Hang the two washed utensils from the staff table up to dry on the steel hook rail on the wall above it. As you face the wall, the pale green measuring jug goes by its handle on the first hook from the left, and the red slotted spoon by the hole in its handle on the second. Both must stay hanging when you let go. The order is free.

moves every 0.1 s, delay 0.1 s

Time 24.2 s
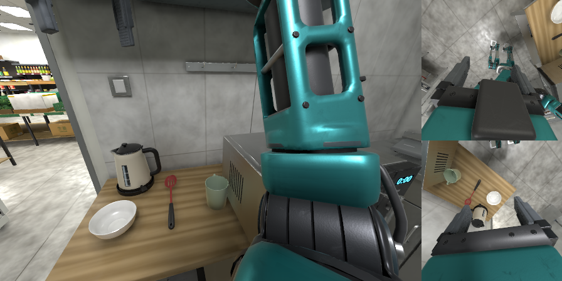C522 R456486316500600500449500414094e519466305 L399486219500600500551500586094e440466169

hold
R501503502500505499500
R501508505501512497500e499502505
R502515510501518496500e498505510
R502520515501524494500e498507513
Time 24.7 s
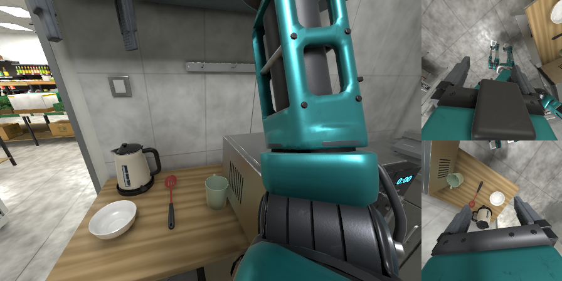C522 R456489319504600501436503423094e519467307 L399486219500600500551500586094e440466169

R503523517502527493500e496508515
R503525518502528493500e496509515
R504527519503528493500e497510516
R505528519503528492500e497510517
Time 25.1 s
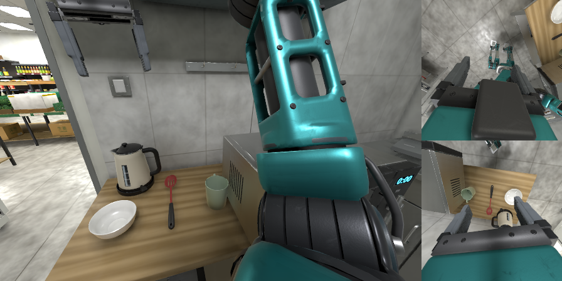C522 R458500326515599500411514457094e518471314 L399485219500600500551500586094e440466169

R505529519503527492500e497512518
R506529519504527492491e497514518
R507530519505527492500e498515518
R508532520506527492483e499516519
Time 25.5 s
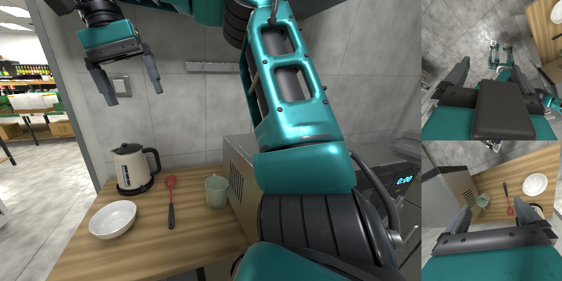C522 R461514335527596497404527498087e516477322 L399486219500600500551500586094e440466169

R509533520507527492500e500518521
R509535520507527493491e501519520
R509537521508527494500e502522520
R510538521508527494492e502521519
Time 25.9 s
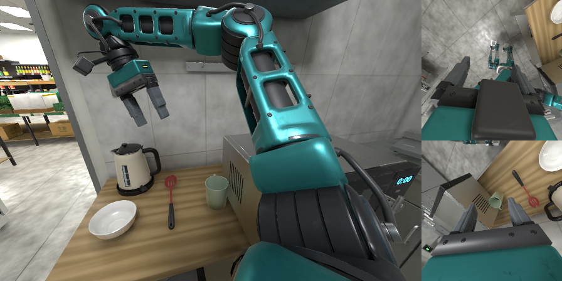C522 R465529344536593494415535541069e516486331 L399485219500600500551500586094e440466169

R512539520508526494500e504521518
R513540520509526494493e505522518
R514541519510527494500e506524517
R516542519510527494492e508525516
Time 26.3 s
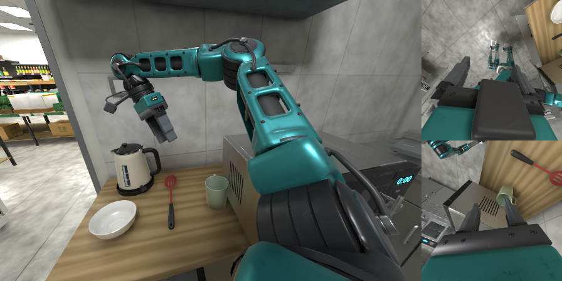C522 R470547353541591491443534575054e519496339 L399486219500600500551500586094e440466169

R518543518510526495500e511528516
R519543517511526495500e513528515
R521543516511526495500e515530514
R523542515511526495500e517530512
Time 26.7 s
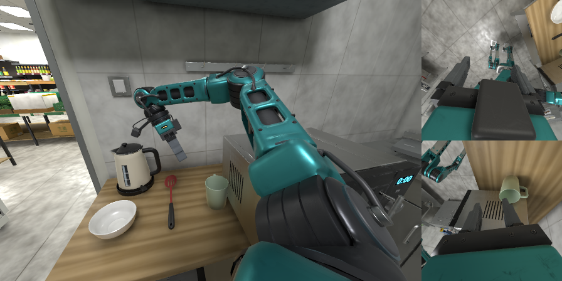C522 R479567361544589487481523595046e524508345 L399486219500600500551500586094e440466169

R526542514512526495500e517529510
R528541513512525494500e520528507
R528538511511523495500e519525505
R526533509510521495500e519519502
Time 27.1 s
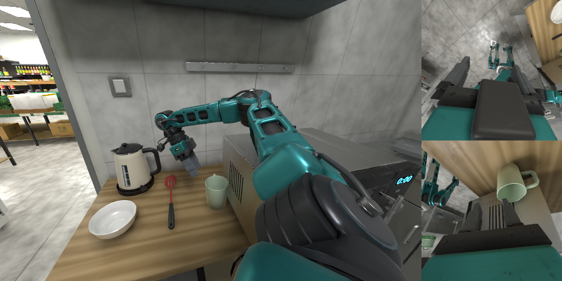C522 R491585366547587485520506598046e532521349 L399485219500600500551500586094e440466169

R521525506509517496500e516516501
R516518504507512497500
R510511503504507498500
R505505502502503499500
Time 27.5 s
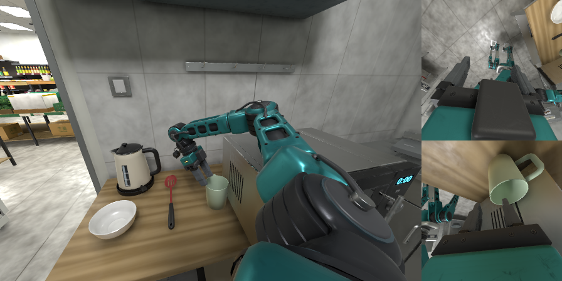C522 R498594369548586485539494592046e537526349 L399486219500600500551500586094e440466169

hold
hold
R500501499
R501506498
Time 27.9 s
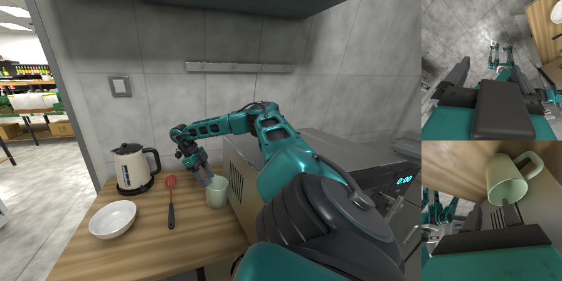C522 R499594369548586485540494592046e537526349 L399486219500600500551500586094e440466169

R503512497
R505517496
R507521496e506510500
R509521496e507512500
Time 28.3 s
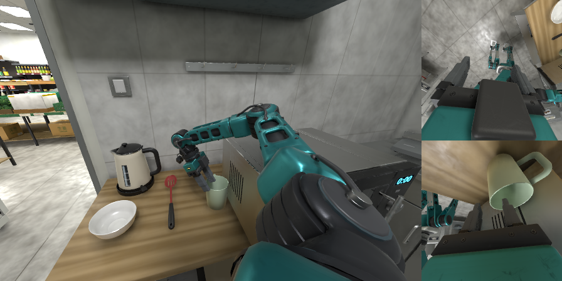C522 R501601367548586485540494592046e539529349 L399486219500600500551500586094e440466169

R510519496e507511500
R508514498e507507499
R505509499e506505499
R502504499
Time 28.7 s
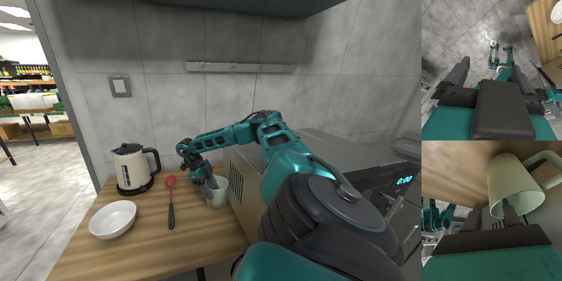C522 R504608366548586485540494592046e541532349 L399485219500600500551500586094e440466169

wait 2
R500500500500500500460
R500500500500500500460
R500500500500500500460
R500500500500500500460
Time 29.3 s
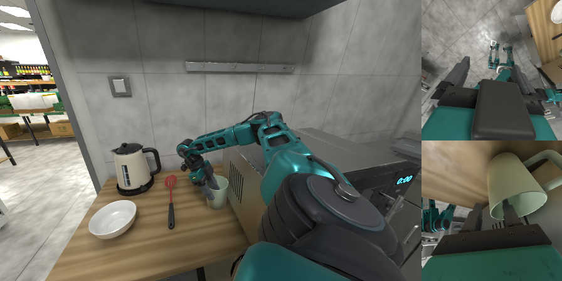C522 R505608366548586485540494592037e542532349 L399485219500600500551500586094e440466169

R500500500500500500467
hold
hold
hold
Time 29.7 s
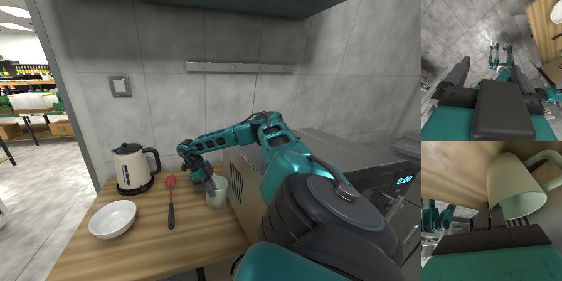C522 R505608366548586485540494592008e542532349 L399485219500600500551500586094e440466169

hold
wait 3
R500498500e500498500 L500498500e500497500
R500491500e500491500 L500491500e500490500
R500483500e501483500 L500483500e500483500
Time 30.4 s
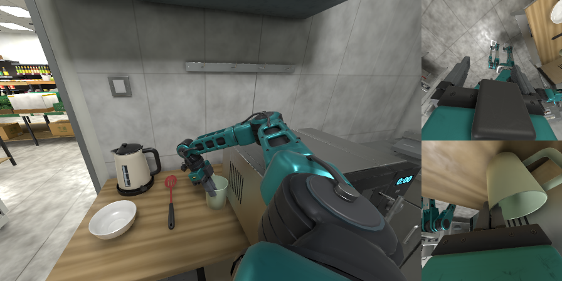C522 R505608366548586485540494592008e542533349 L399485219500600500551500586094e440466169

R500478500e501480500 L500478500e500480501
R500478500e501479500 L500479500e500480500
R500483500e499481500 L500484500e500481498
R500491500e499488500 L500491500e500488498
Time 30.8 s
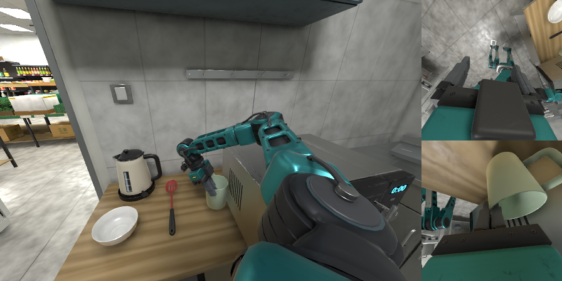C522 R505608366548586485540494592008e542533349 L399485219500600500551500586094e440466169

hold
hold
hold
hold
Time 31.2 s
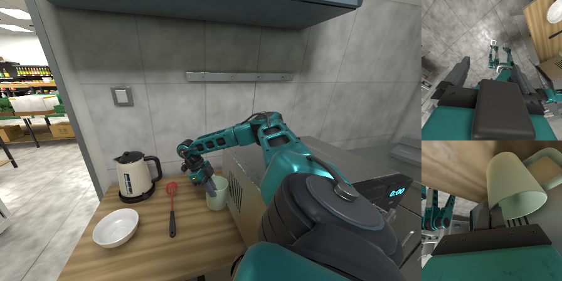C522 R505608366548586485540494592008e542533349 L399486219500600500551500586094e440466169

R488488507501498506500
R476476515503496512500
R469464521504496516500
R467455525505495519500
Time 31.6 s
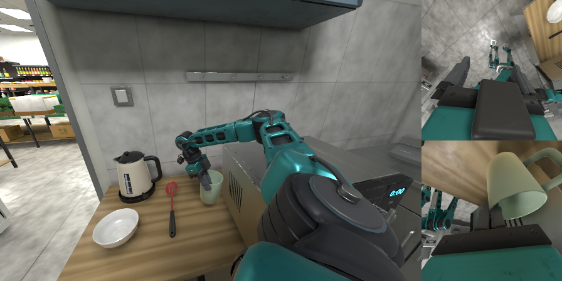C522 R496598372534593490536497593000e543531349 L399486219500600500551500586094e440466169

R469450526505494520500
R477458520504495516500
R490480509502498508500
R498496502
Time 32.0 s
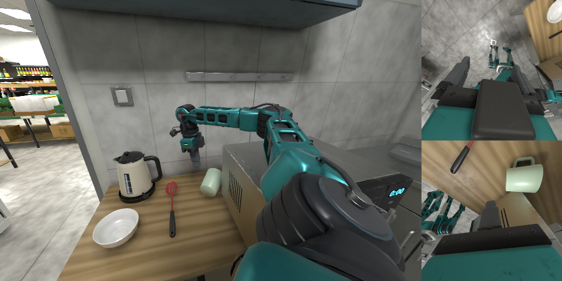C522 R486582380513599497531499595000e545528348 L399486219500600500551500586094e440466169

hold
hold
R501505502503506499500
R502511505506513498510
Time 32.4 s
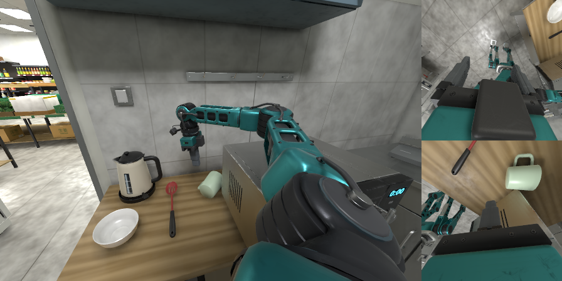C522 R486583380513599499534497594000e545528348 L399486219500600500551500586094e440466169

R504516508508519497509
R504519509510524497529
R504519509511525498500
R504519509512524499540
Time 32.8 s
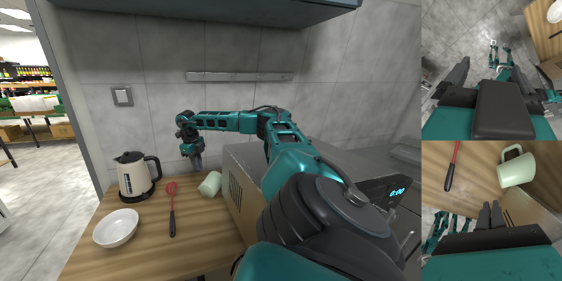C522 R488590384518598507563483576013e544530348 L399486219500600500551500586094e440466169

R505519509513524500537
R505519509513525500540
R505519509513524502540
R504519508513524503540
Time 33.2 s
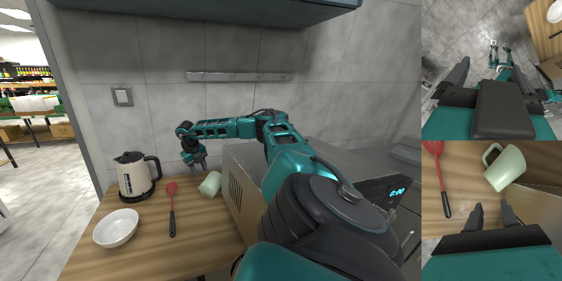C522 R490599388522596519586471543049e544532348 L399486219500600500551500586094e440466169

R505519507513524504540
R504518507514523504536
R504518507514523505500e497501500
R503518506514523507500
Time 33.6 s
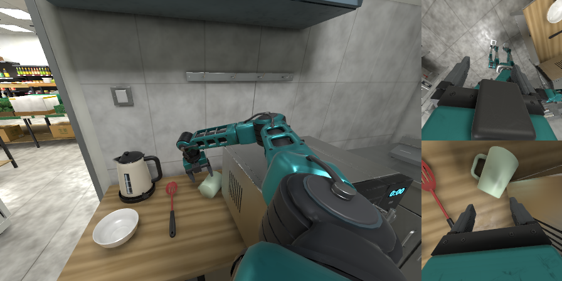C522 R492608391525592530596472504085e543533349 L399486219500600500551500586094e440466169

R504518505514522509500
R504519504514521509500
R503517503512519509500
R502515502510517509500
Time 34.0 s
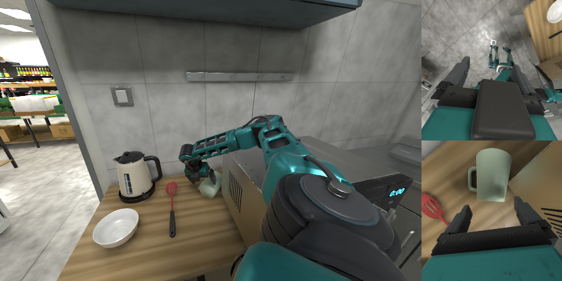C522 R493616393525588541594488469094e542535349 L399486219500600500551500586094e440466169

R502511501508513507500
R501507501506508505500
R501504501503504503500
R501502500501502502500
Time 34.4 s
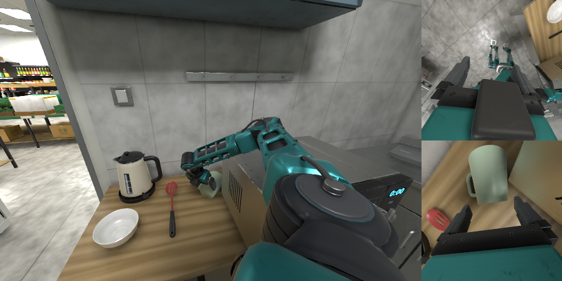C522 R494619394523586545589499455094e543537349 L399486219500600500551500586094e440466169

hold
hold
hold
R502504504500501500500
R504510509500502500500
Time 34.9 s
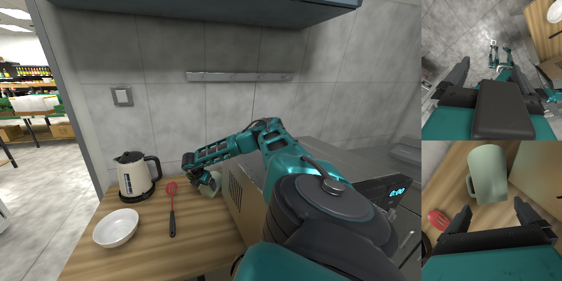C522 R494619394523586545589500454094e543537349 L399486219500600500551500586094e440466169

R506515512500502500500
R506518513500502500500
R505518511
R505516509
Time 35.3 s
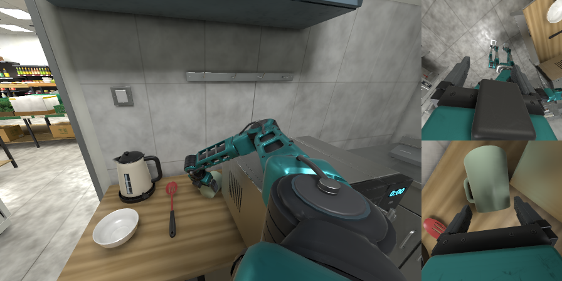C522 R497626399525586544587500451094e539539349 L399486219500600500551500586094e440466169

R504514508
R504512507
R502508504
R501505502
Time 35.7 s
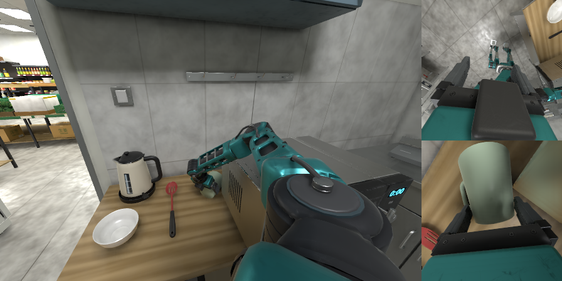C522 R498632402525586544587500451094e537541349 L399486219500600500551500586094e440466169

R501502501
hold
R500500500500500500460
R500500500500500500460
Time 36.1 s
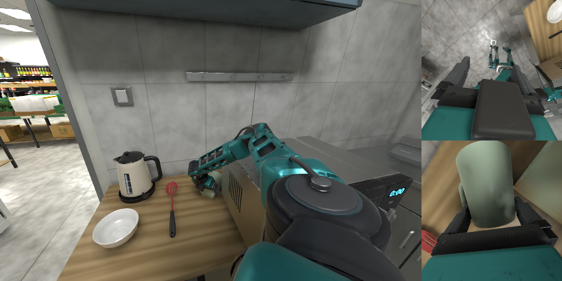C522 R499633403524586545587500451094e537542349 L399486219500600500551500586094e440466169

R500500500500500500460
R500500500500500500490
R500499500500500500490
R498496499500500500490
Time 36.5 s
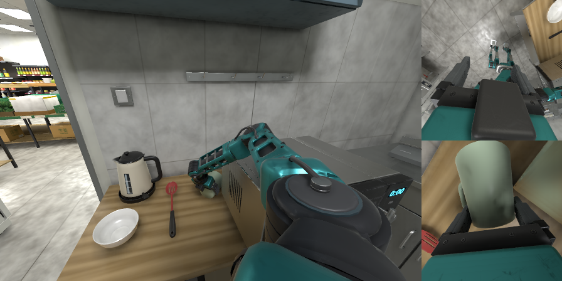C522 R499633403525586545587500451090e537542349 L399486219500600500551500586094e440466169

R496491498
R494486497
R493483497
R494485497
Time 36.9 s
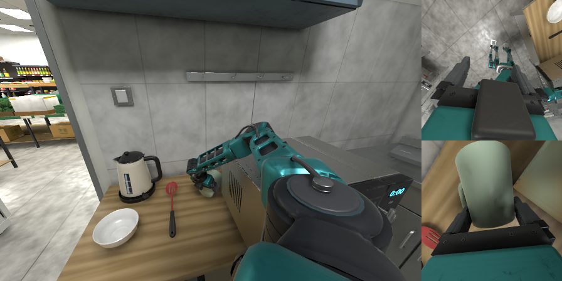C522 R497629402524586544587500451090e538540349 L399486219500600500551500586094e440466169

R496488498
R498493498
R499497499
hold
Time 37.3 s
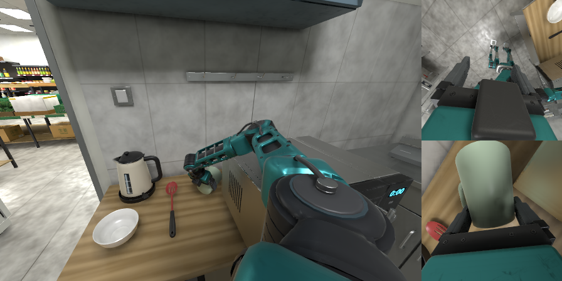C522 R495624401524586544587500451090e539539349 L399486219500600500551500586094e440466169

hold
R488493498497498506500
R475486495494496513500
R466480492493492518500
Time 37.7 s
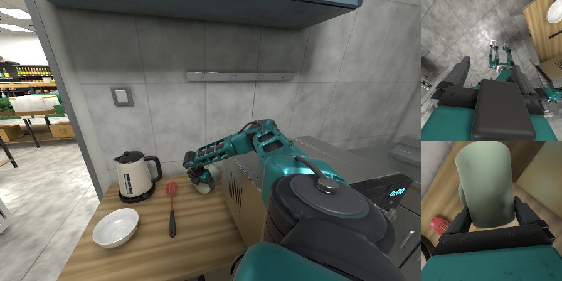C522 R490621400515590541588506454090e541538349 L399486219500600500551500586094e440466169

R460475490492489522500
R458469490493486523500
R459464491495485523500
R460459492498484523500
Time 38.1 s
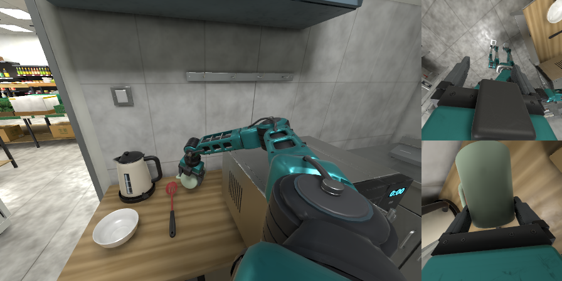C522 R472608395476592530589533470090e548536347 L399486219500600500551500586094e440466169

R462455493501484523500
R466451494504485523500
R469448496506486523500
R472444497508488523500
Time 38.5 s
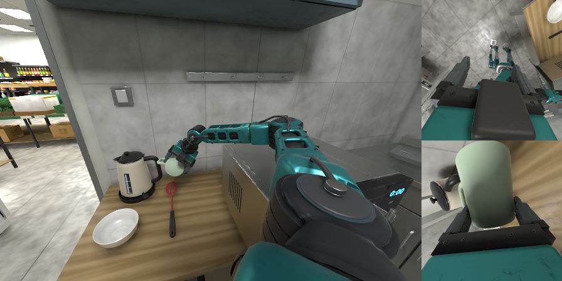C522 R456587393439576525577564493090e554535345 L399486219500600500551500586094e440466169

R475441498511489524500
R479438499513491524500
R483436500514493523500
R488434502515495523500
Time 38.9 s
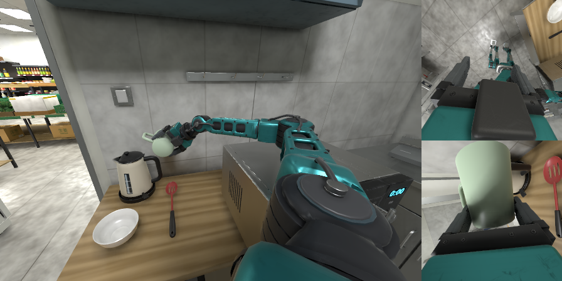C522 R446559392414544526549586516090e559535343 L399486219500600500551500586094e440466169

R492433503515498523500
R497433505516501523500
R502433507516504523500
R508434509515507522500
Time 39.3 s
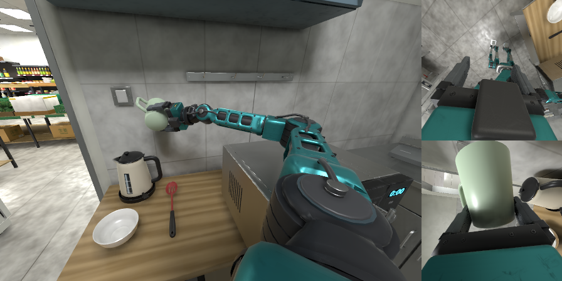C522 R445529395406505532518591538090e561535342 L399486219500600500551500586094e440466169

R512437511514510520500
R514449511511510517500
R514462510508510513500
R514468510506511511500
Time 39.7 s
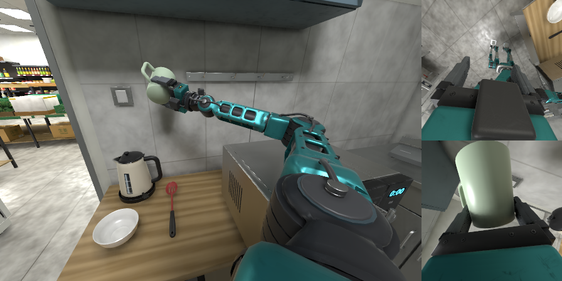C522 R451507400414474544501585552090e562535342 L399486219500600500551500586094e440466169

R518466512506514511500
R525463517506519513500
R531465522503523513500
R534473524500525511500
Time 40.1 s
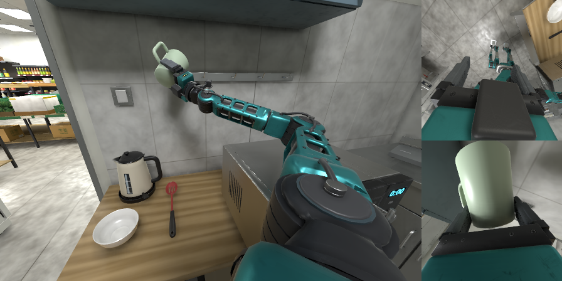C522 R462491407436456563501582558090e561534342 L399486219500600500551500586094e440466169

R534483523497526508500
R534492521494526505500
R533502519490526501500
R531509516488525498500
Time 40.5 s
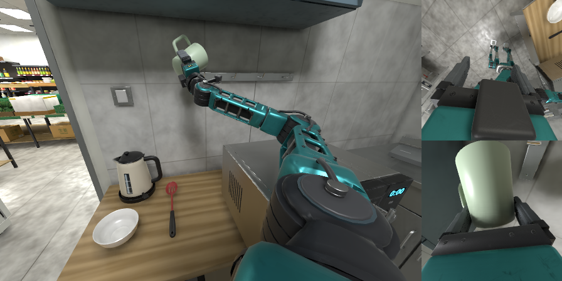C522 R477487417469460586516587546090e559533343 L399486219500600500551500586094e440466169

R528515512486523496500
R526520508484522494500
R522521503484519493500e491495503
R519520500485516492500e493494502
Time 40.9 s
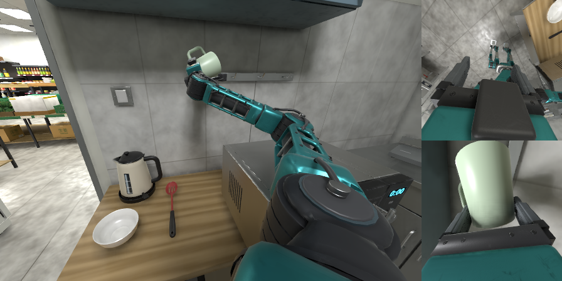C522 R489496420497483599535592517090e555533345 L399486219500600500551500586094e440466169

R515517498487512493500
R510513497490508494500
R506508498494505496500
R503503499
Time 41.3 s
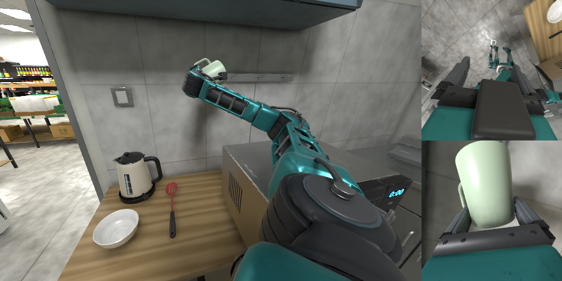C522 R493502419510498599545589497090e553532346 L399486219500600500551500586094e440466168

R501501500499501500500
hold
hold
R499504507
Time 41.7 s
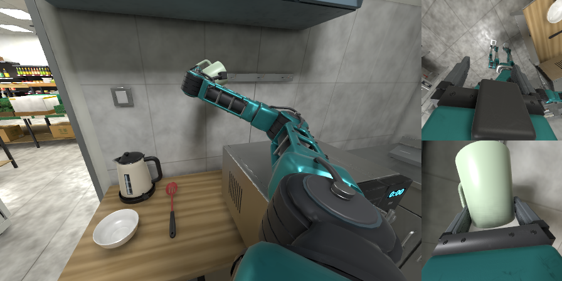C522 R494503419511499599545589496090e553532346 L399486219500600500551500586094e440466168

R499509514
R498514521500500499500
R497516524
R496516520
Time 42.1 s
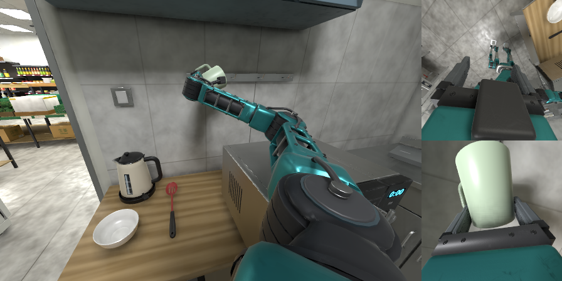C522 R493508428511499599545589495090e551532346 L399486219500600500551500586094e440466168

R495516514501500500500
R495514510504500500500
R496512510508499500500
R498510511511500501500
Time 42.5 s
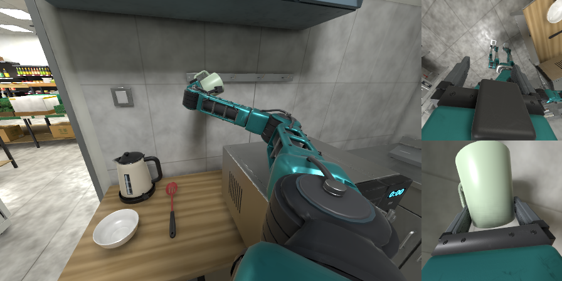C522 R491515434511493599545589501090e550534347 L399486219500600500551500586094e440466168

R498509511514500502500
R497509510515500501500
R497509510515500501500e491502502 Le500501500
R497508510515500501500
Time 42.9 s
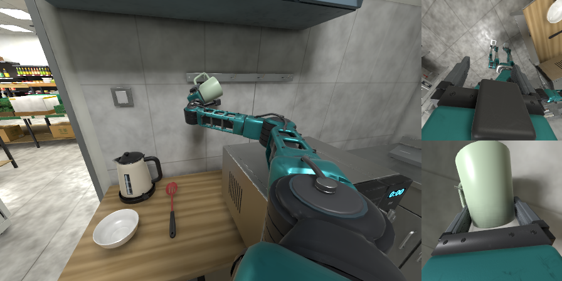C522 R490519439511472595543588521090e546536348 L399486219500600500551500586094e440466168

R498507509515500501500
R498507507512500501500
R499505505508500501500
R499503502505500500500
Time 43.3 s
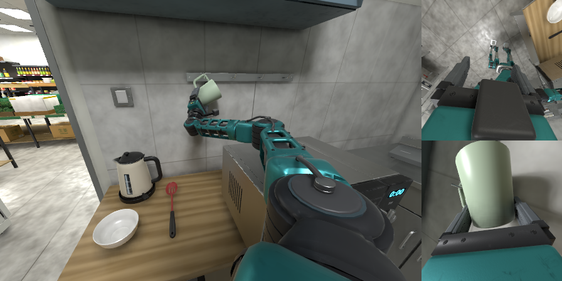C522 R489521442512455588542583537090e541538349 L399486219500600500551500586094e440466168

R499503499
hold
hold
R500500500
hold
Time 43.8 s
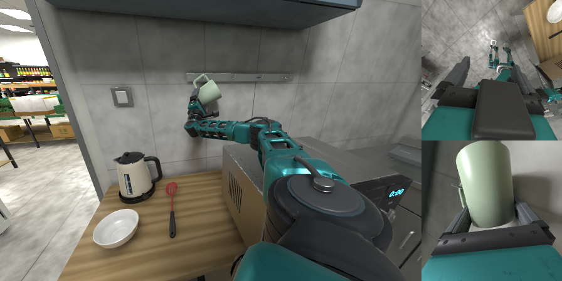C522 R489521443512453588541583538090e540538349 L399486219500600500551500586094e440466169

hold
hold
R500500500500500500510
hold
hold
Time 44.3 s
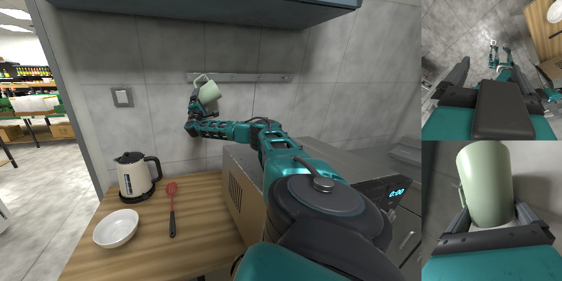C522 R489521443512453588542582538094e540538349 L399486219500600500551500586094e440466169

hold
R500500499
R498505491
R497512481
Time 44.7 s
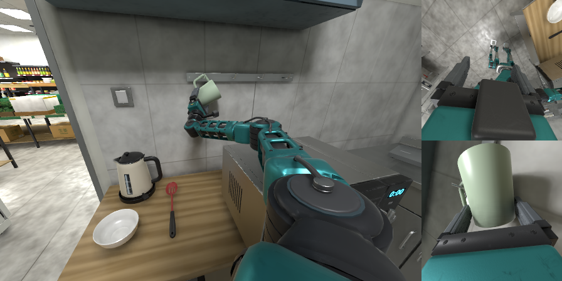C522 R489522441512453588542582538094e541538349 L399486219500600500551500586094e440466169

R496517471
R495520464
R494516470499498494500
R493510482498495486500
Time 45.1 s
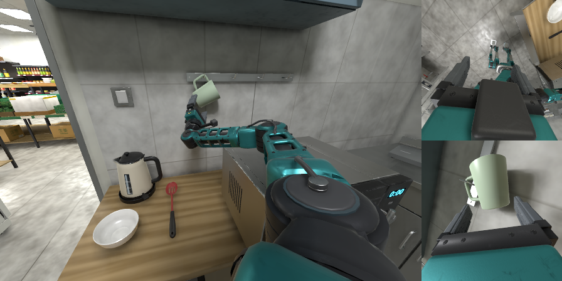C522 R487530428509454588544581538094e547539348 L399486219500600500551500586094e440466169

R491506490498494480500
R488506494498494476500
R485507497499494474500
R483508499500494473500
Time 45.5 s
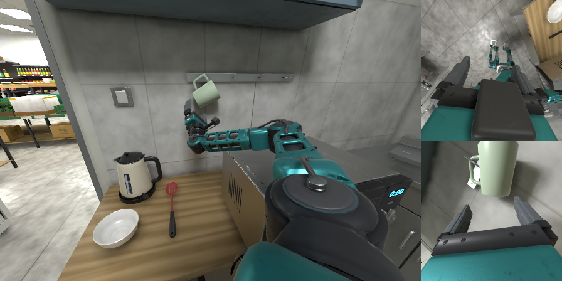C522 R481533424485457589566563541094e554538345 L399486219500600500551500586094e440466169

R482509499500494472500
R482510499501494472500
R482512499502493472500
R481515499503492472495
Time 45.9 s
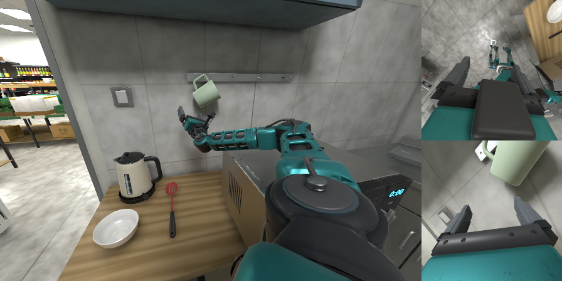C522 R473537424460468586582529549094e559537344 L399486219500600500551500586094e440466169

R480517499504492473500
R479519498504492473491
R479521496504491473500
R479523495504490474496
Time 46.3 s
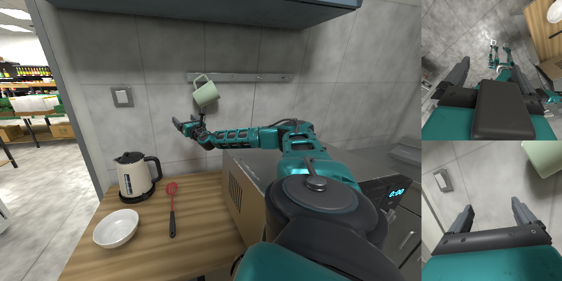C522 R464546423439484578579491560084e559537343 L399486219500600500551500586094e440466169

R479525494505490475500
R479527493506489475495
R479529491506488475500
R479530489506487475495
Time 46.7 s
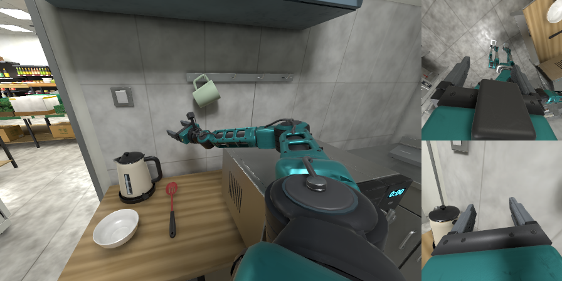C522 R455558420425505566558458570075e556538345 L399486219500600500551500586094e440466169

R480532486506486475500
R481534484505485476495
R483536481506484477500
R485536480506484478495
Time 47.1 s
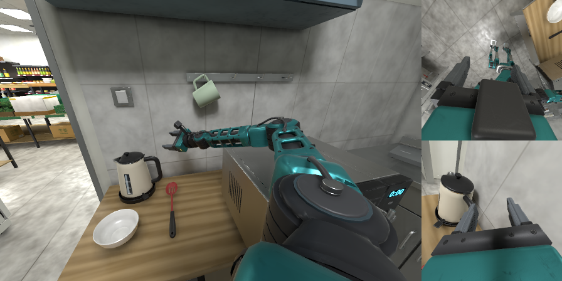C522 R446573413418529549521436574065e550535347 L399486219500600500551500586094e440466169

R488538477506483478500
R490539475506482478496
R492540473505482478500
R494539472505482479495e482499504
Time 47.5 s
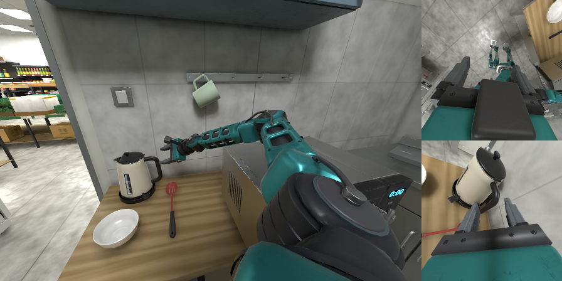C522 R441590401421553530479429567056e542530349 L399486219500600500551500586094e440466168

R496539470505481479500e486506503
R500539468504480479500e486508503
R503537468504480480500e488507502
R505536469504480481500e487508502
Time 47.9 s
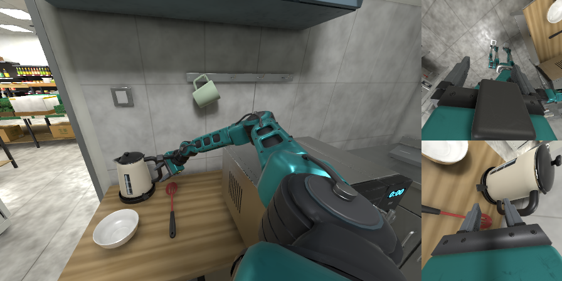C522 R441607388434574513439438550051e536533350 L399486219500600500551500586094e440466168

R508535469504480481500e486507502
R511533470504479480500e484504502
R514531472504479480500e483504501
R516529474504479481500e485507500 Le500501501
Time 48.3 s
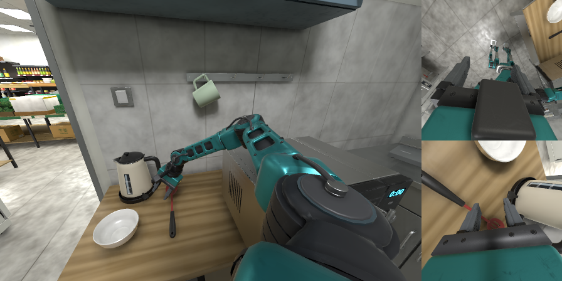C522 R446621375458591501412458522051e529535350 L399486219500600500551500586094e440466169

R519527476504479481500
R521524479504480481500
R520520483504482482500e486507499
R519516487503484484500
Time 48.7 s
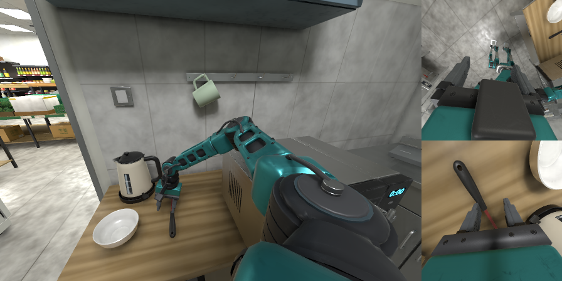C522 R455632365485599498401485491051e523538350 L399486219500600500551500586094e440466169

R515511492503487488500
R511506495502491492500
R506503497501495495500
R503502498500498497500
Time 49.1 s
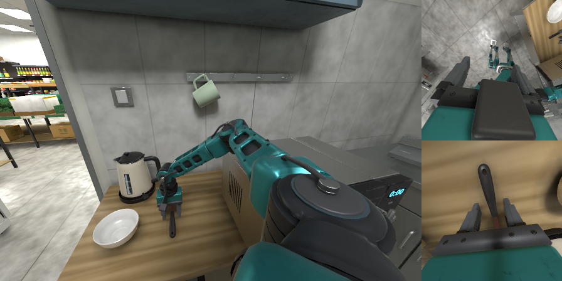C522 R460636363499600500403499476051e519539350 L399486219500600500551500586094e440466169

R501501499500499499500
hold
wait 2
R500501500
R501504499
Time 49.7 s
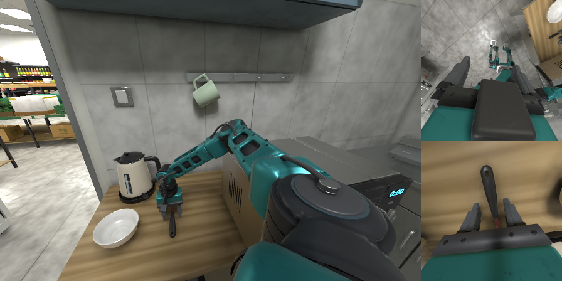C522 R460636362500600500403500475051e519539350 L399486219500600500551500586094e440466169

R501506499
R501506499
R501505499500499500500
R501505499
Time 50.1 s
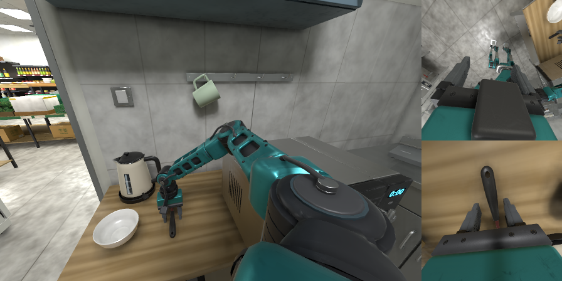C522 R460638362500600500403500475051e519540350 L399486219500600500551500586094e440466169

R501505499
R500505499
R500505500
R500505500
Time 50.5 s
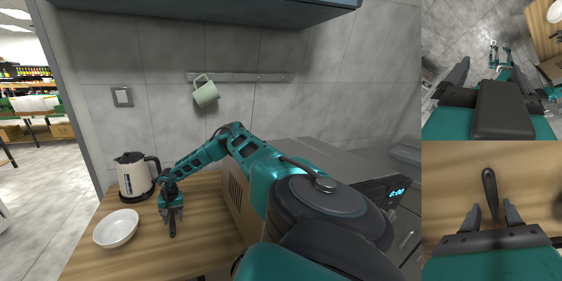C522 R461640362500600500403500475051e518541350 L399486219500600500551500586094e440466169

R500505500
R500504500
R500503500
R500503500
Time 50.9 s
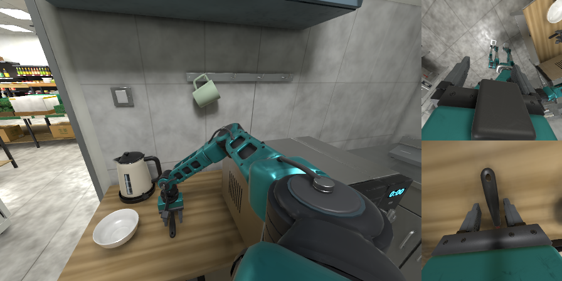C522 R461642362500600500403500475051e517542349 L399486219500600500551500586094e440466169

R500504500
R500505500
R500500500
hold
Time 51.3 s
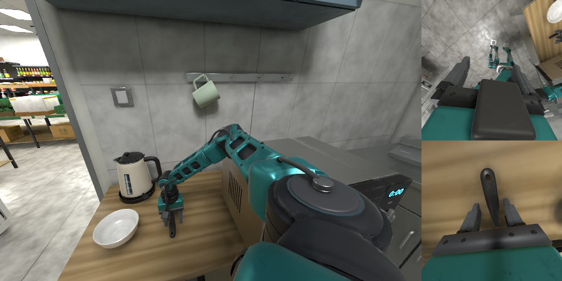C522 R460643362500600500403500475051e517542350 L399486219500600500551500586094e440466169

hold
hold
hold
hold
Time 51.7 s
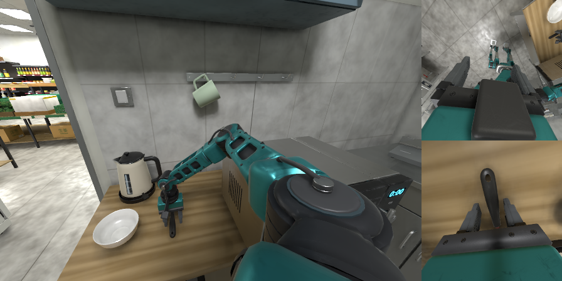C522 R461643362500600500403500475051e517542349 L399486219500600500551500586094e440466169

hold
R500500500500500500460
R500500500500500500460
R500500500500500500460
R500500500500500500462
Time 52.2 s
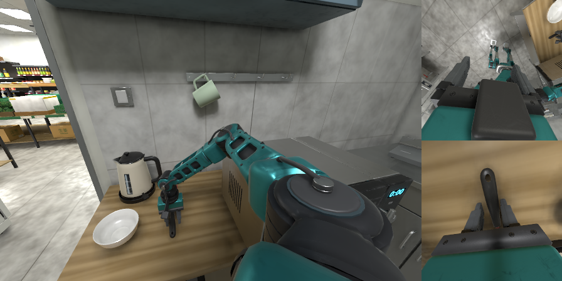C522 R461643362500600500403500475029e517542349 L399486219500600500551500586094e440466169

hold
hold
hold
hold
R500494500
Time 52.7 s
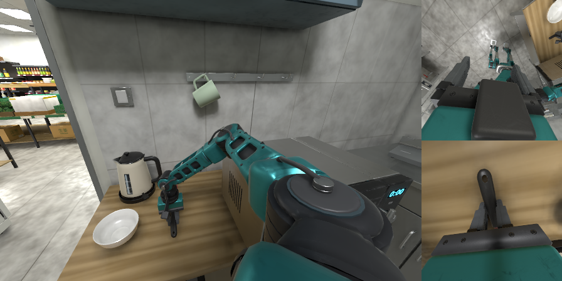C522 R461643362500600500403500475023e517542349 L399486219500600500551500586094e440466169

R500487500
R500481500
R500477500
R503473502501503501500
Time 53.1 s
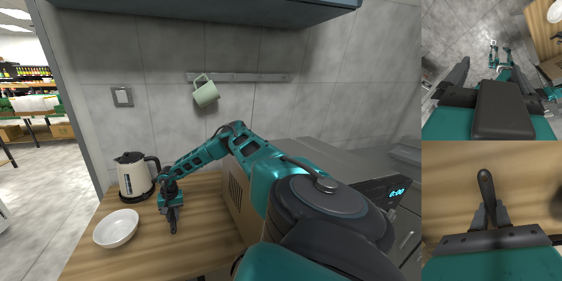C522 R461635362500600500403500475023e521539350 L399486219500600500551500586094e440466169

R508470505501506503500
R518462509501510505500
R526453514501514507500
R530449516501517509500
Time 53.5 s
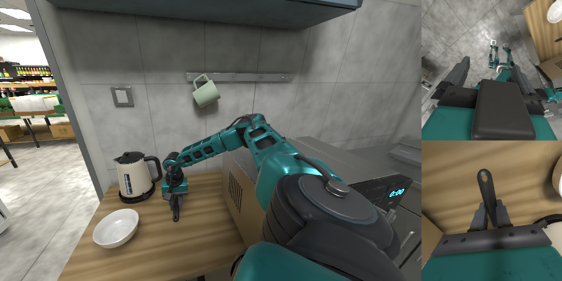C522 R468618366493600502401493490023e538534349 L399486219500600500551500586094e440466169

R530449517500518509500
R528448518500519509500
R527448518500519510500
R527447519500520511500
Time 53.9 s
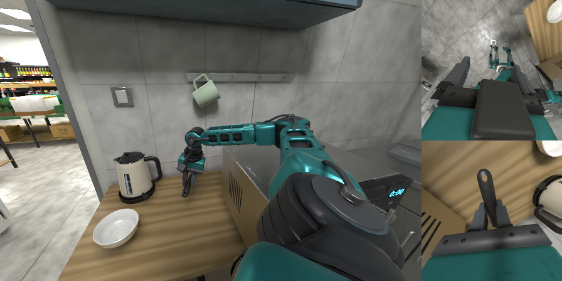C522 R481595373479597507404478518023e561536342 L399486219500600500551500586094e440466169

R527447520499522512500
R526448521498523513500e523515484
R525449522498524513500e516515488
R524450522498524513500
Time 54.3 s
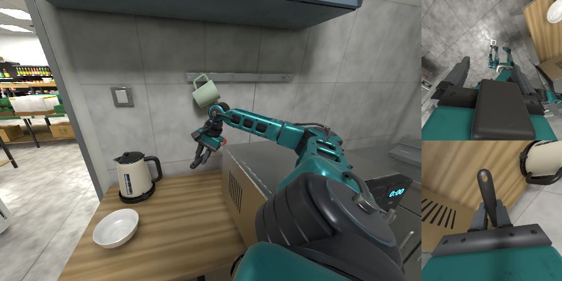C522 R493571382463592515423461550023e572542335 L399486219500600500551500586094e440466169

R523452523497524514500
R521456523497524514500
R519458523497524513500
R518461523496525513500
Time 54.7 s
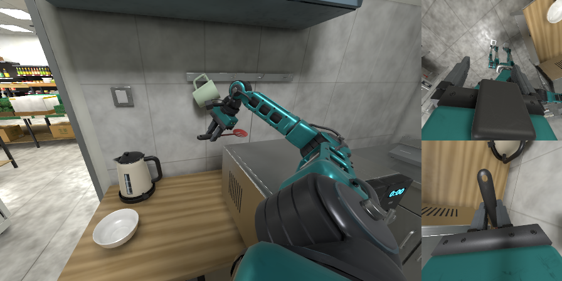C522 R502551392452584526456451575023e574543334 L399486219500600500551500586094e440466169

R517463524496525513500
R517465524496524512500
R516467523496524512500
R515468523496525512500
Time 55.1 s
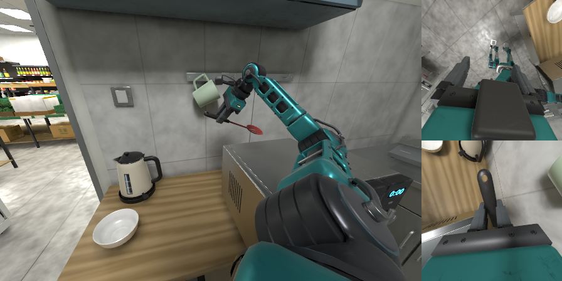C522 R510536403449577539497453588023e572540336 L399486219500600500551500586094e440466169

R514469524496525512500
R514472524495525512500
R514473523495525512500
R514474523496525511500
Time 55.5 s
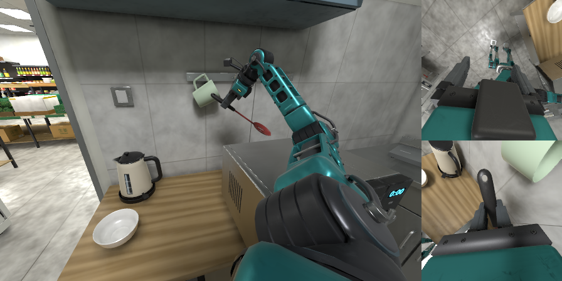C522 R516523413453571552539464584023e567536339 L399486219500600500551500586094e440466169

R513475523496525511500
R512476523495525511500
R513477523495525511500
R513477523495526510500e482478505
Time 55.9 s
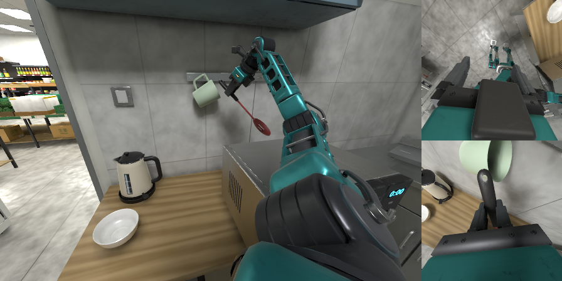C522 R522512424463568563574480565023e560529342 L399486219500600500551500586094e440466169

R513478522496526510500
R512479520497523509500
R509484517496520507500
R507487513497515505500
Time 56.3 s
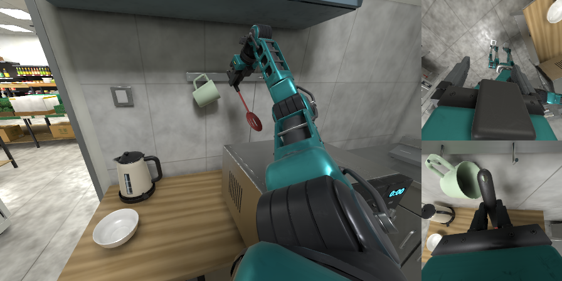C522 R527503432477569569593496536023e552518344 L399486219500600500551500586094e440466169

R505491509499510503500
R503495505499506502500
R501497502499503501500
R500499501
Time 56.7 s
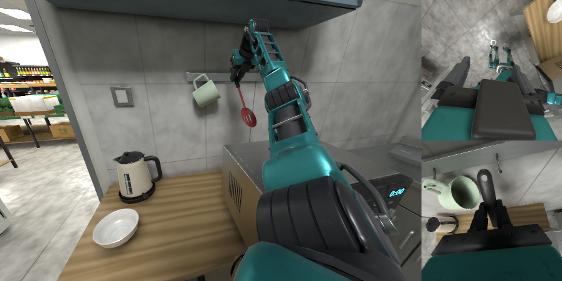C522 R529501435482570569597500525023e548513344 L399486219500600500551500586094e440466169

hold
hold
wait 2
R503500501
R506501503
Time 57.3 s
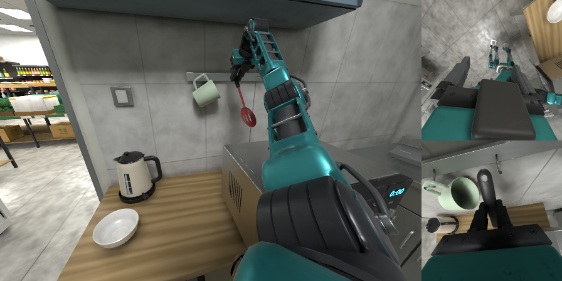C522 R529501435482570569597500525023e547513344 L399486219500600500551500586094e440466169

R509501506
R511501507
R510501506
R509502506500501500500
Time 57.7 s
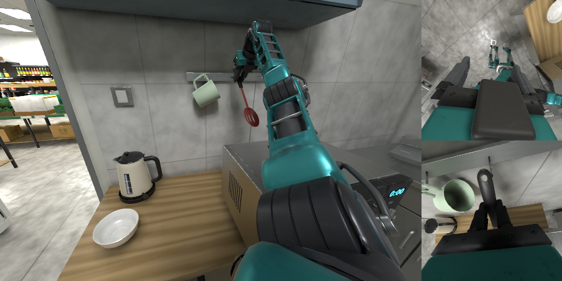C522 R534501438482570569597500526023e546510343 L399486219500600500551500586094e440466169

R506504506
R501506505
R498506504
R499506504
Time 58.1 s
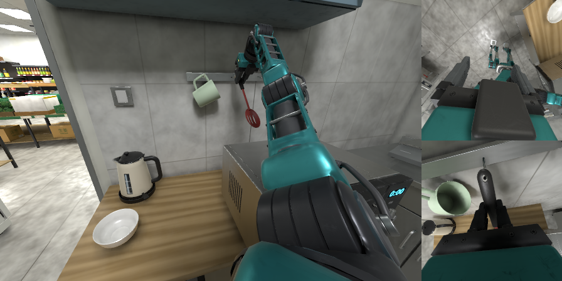C522 R535504440482570570597500525023e545510344 L399486219500600500551500586094e440466169

R499507505
R499508505
R498508505
R499508505
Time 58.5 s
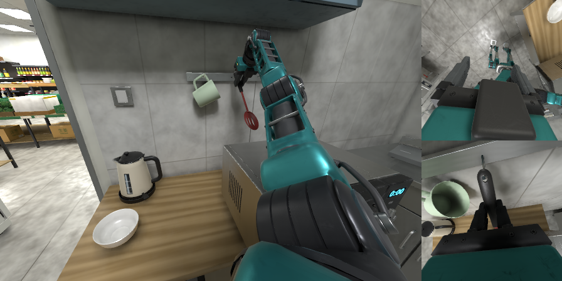C522 R534507443482570570597500525023e545511344 L399486219500600500551500586094e440466169

R499508504
R499506504501500500500
R499505505505500501500
R499505506508500502500
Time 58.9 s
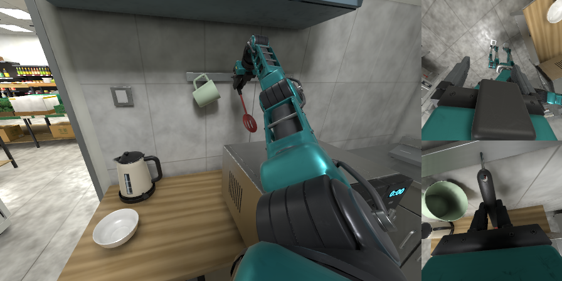C522 R534510445482567572597500524023e547515345 L399486219500600500551500586094e440466169

R499505506510500502500
R498505506511500503500
R498504506511499503500
R499504506511499503500
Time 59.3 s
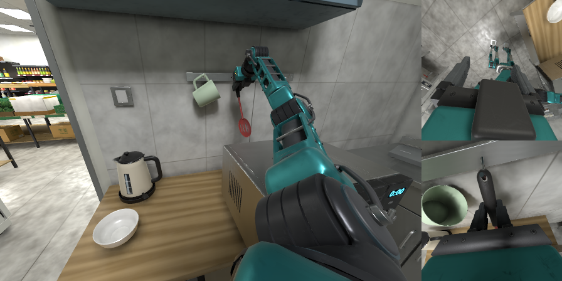C522 R533512448479553582597500525023e556526344 L399486219500600500551500586094e440466169

R499503507511500503500
R499503507511500503500
R498502506511500503500
R498502506511500503500
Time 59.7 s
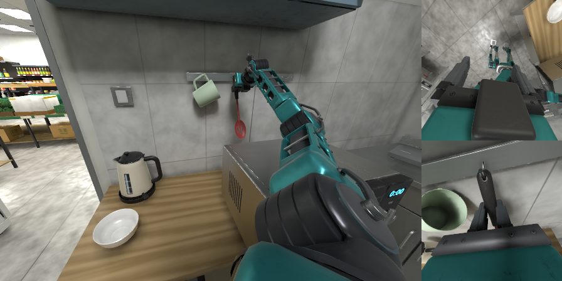C522 R532513451477536590597500525023e563532341 L399486219500600500551500586094e440466169

R499502507511500503500
R499501507512500503500
R499501507512500503500
R499500506512500503500
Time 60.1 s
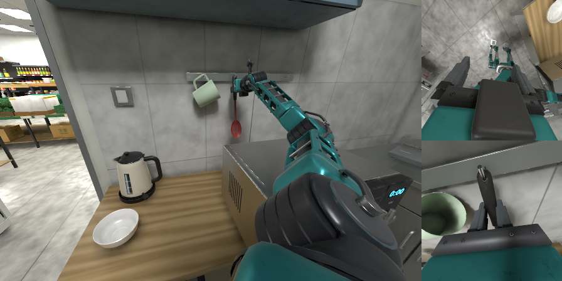C522 R531513454476518595597500525023e567536339 L399486219500600500551500586094e440466169

R499500505510500502500
R499500503507500502500
hold
R500500501501500500500
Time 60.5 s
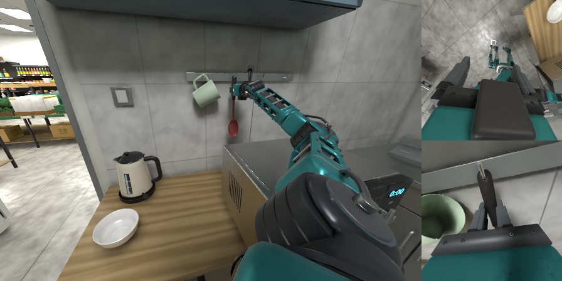C522 R531513456475506597597500525023e568537338 L399486219500600500551500586094e440466169

hold
hold
R500500500500500500524
hold
hold
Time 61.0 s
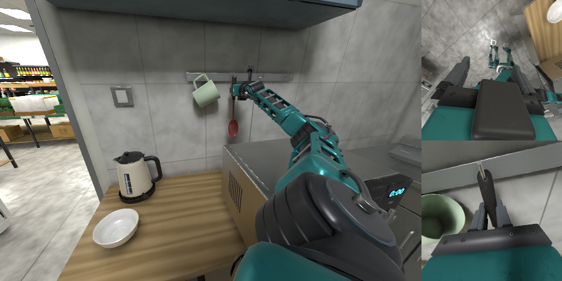C522 R531513456475506597597500525024e568537338 L399486219500600500551500586094e440466169

hold
hold
hold
R501500499500500500503
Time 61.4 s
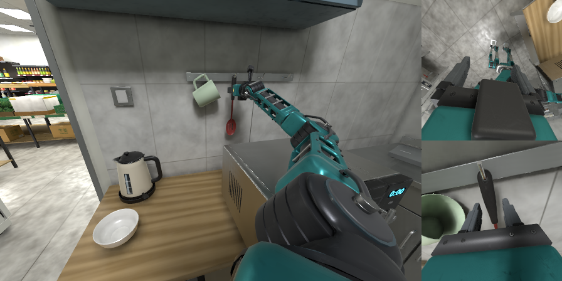C522 R531513456475506597597500525047e568537338 L399486219500600500551500586094e440466169

R502499495
R503499489501500500505
R504499482
R506499476500500500508
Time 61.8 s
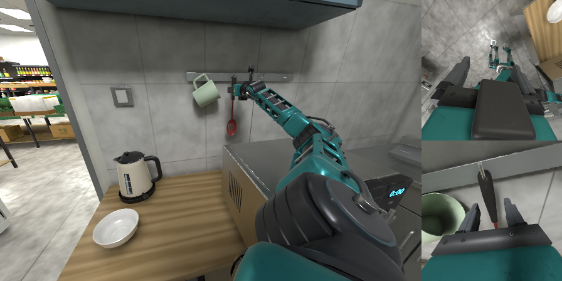C522 R532513452475505597597499525055e572539336 L399486219500600500551500586094e440466169

R507500471
R509501467500500500509
R509502465e518518480
R509503465500500500504e515518481
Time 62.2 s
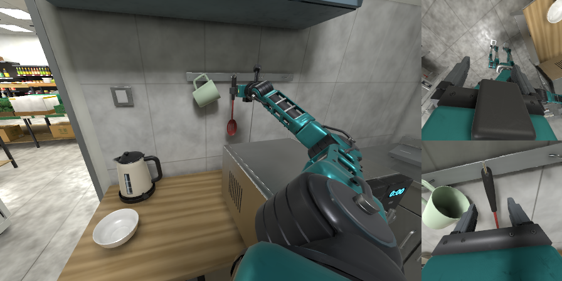C522 R535513439476505597597499525072e581546327 L399486219500600500551500586094e440466169

R506503473e512515483
R504502482
R502501492
R501501498
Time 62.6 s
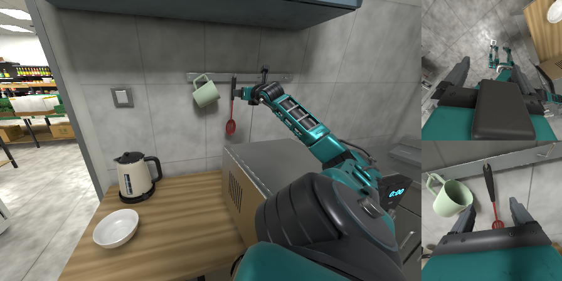C522 R538514428476505597597499524076e584551322 L399486219500600500551500586094e440466169

hold
hold
hold
hold
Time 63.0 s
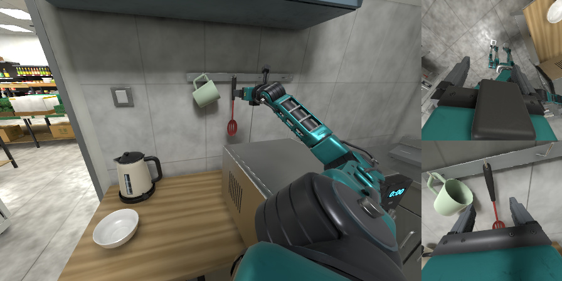C522 R538514428475505597597499525076e584551322 L399486219500600500551500586094e440466169

hold
hold
hold
hold
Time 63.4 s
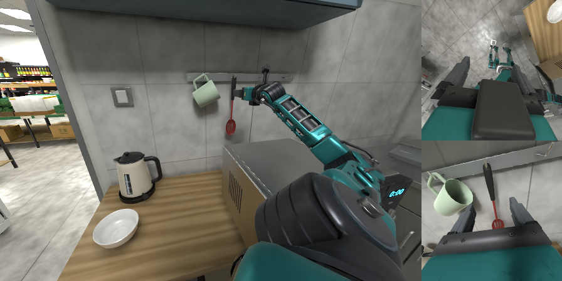C522 R538514428475505597597499525076e584551322 L399486219500600500551500586094e440466169

hold
hold
hold
hold
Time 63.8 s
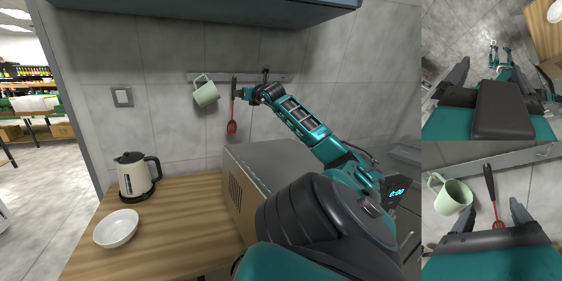C522 R538514428475505597597499525076e584551322 L399486219500600500551500586094e440466169

hold
hold
hold
hold
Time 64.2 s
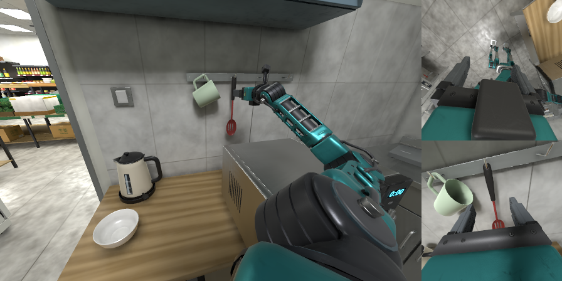C522 R538514428475505597597499525076e584551322 L399486219500600500551500586094e440466169

hold
hold
hold
hold
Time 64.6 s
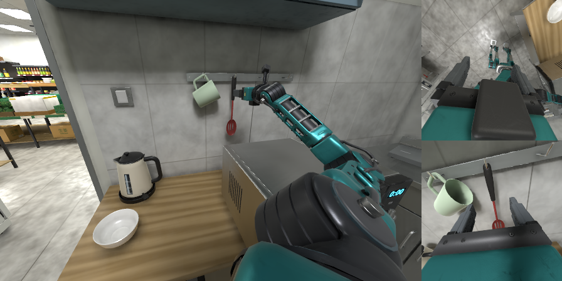C522 R538514428475505597597499525076e584551322 L399486219500600500551500586094e440466169

hold
hold
hold
hold
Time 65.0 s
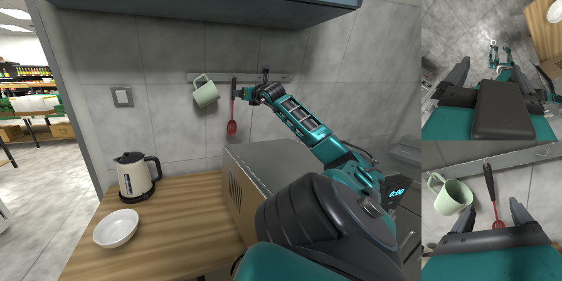C522 R538514428475505597597499525076e584551322 L399486219500600500551500586094e440466169

hold
hold
hold
hold
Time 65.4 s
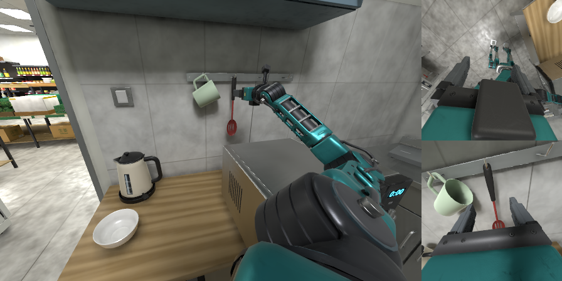C522 R538514428475505597597499525076e584551322 L399486219500600500551500586094e440466169

done
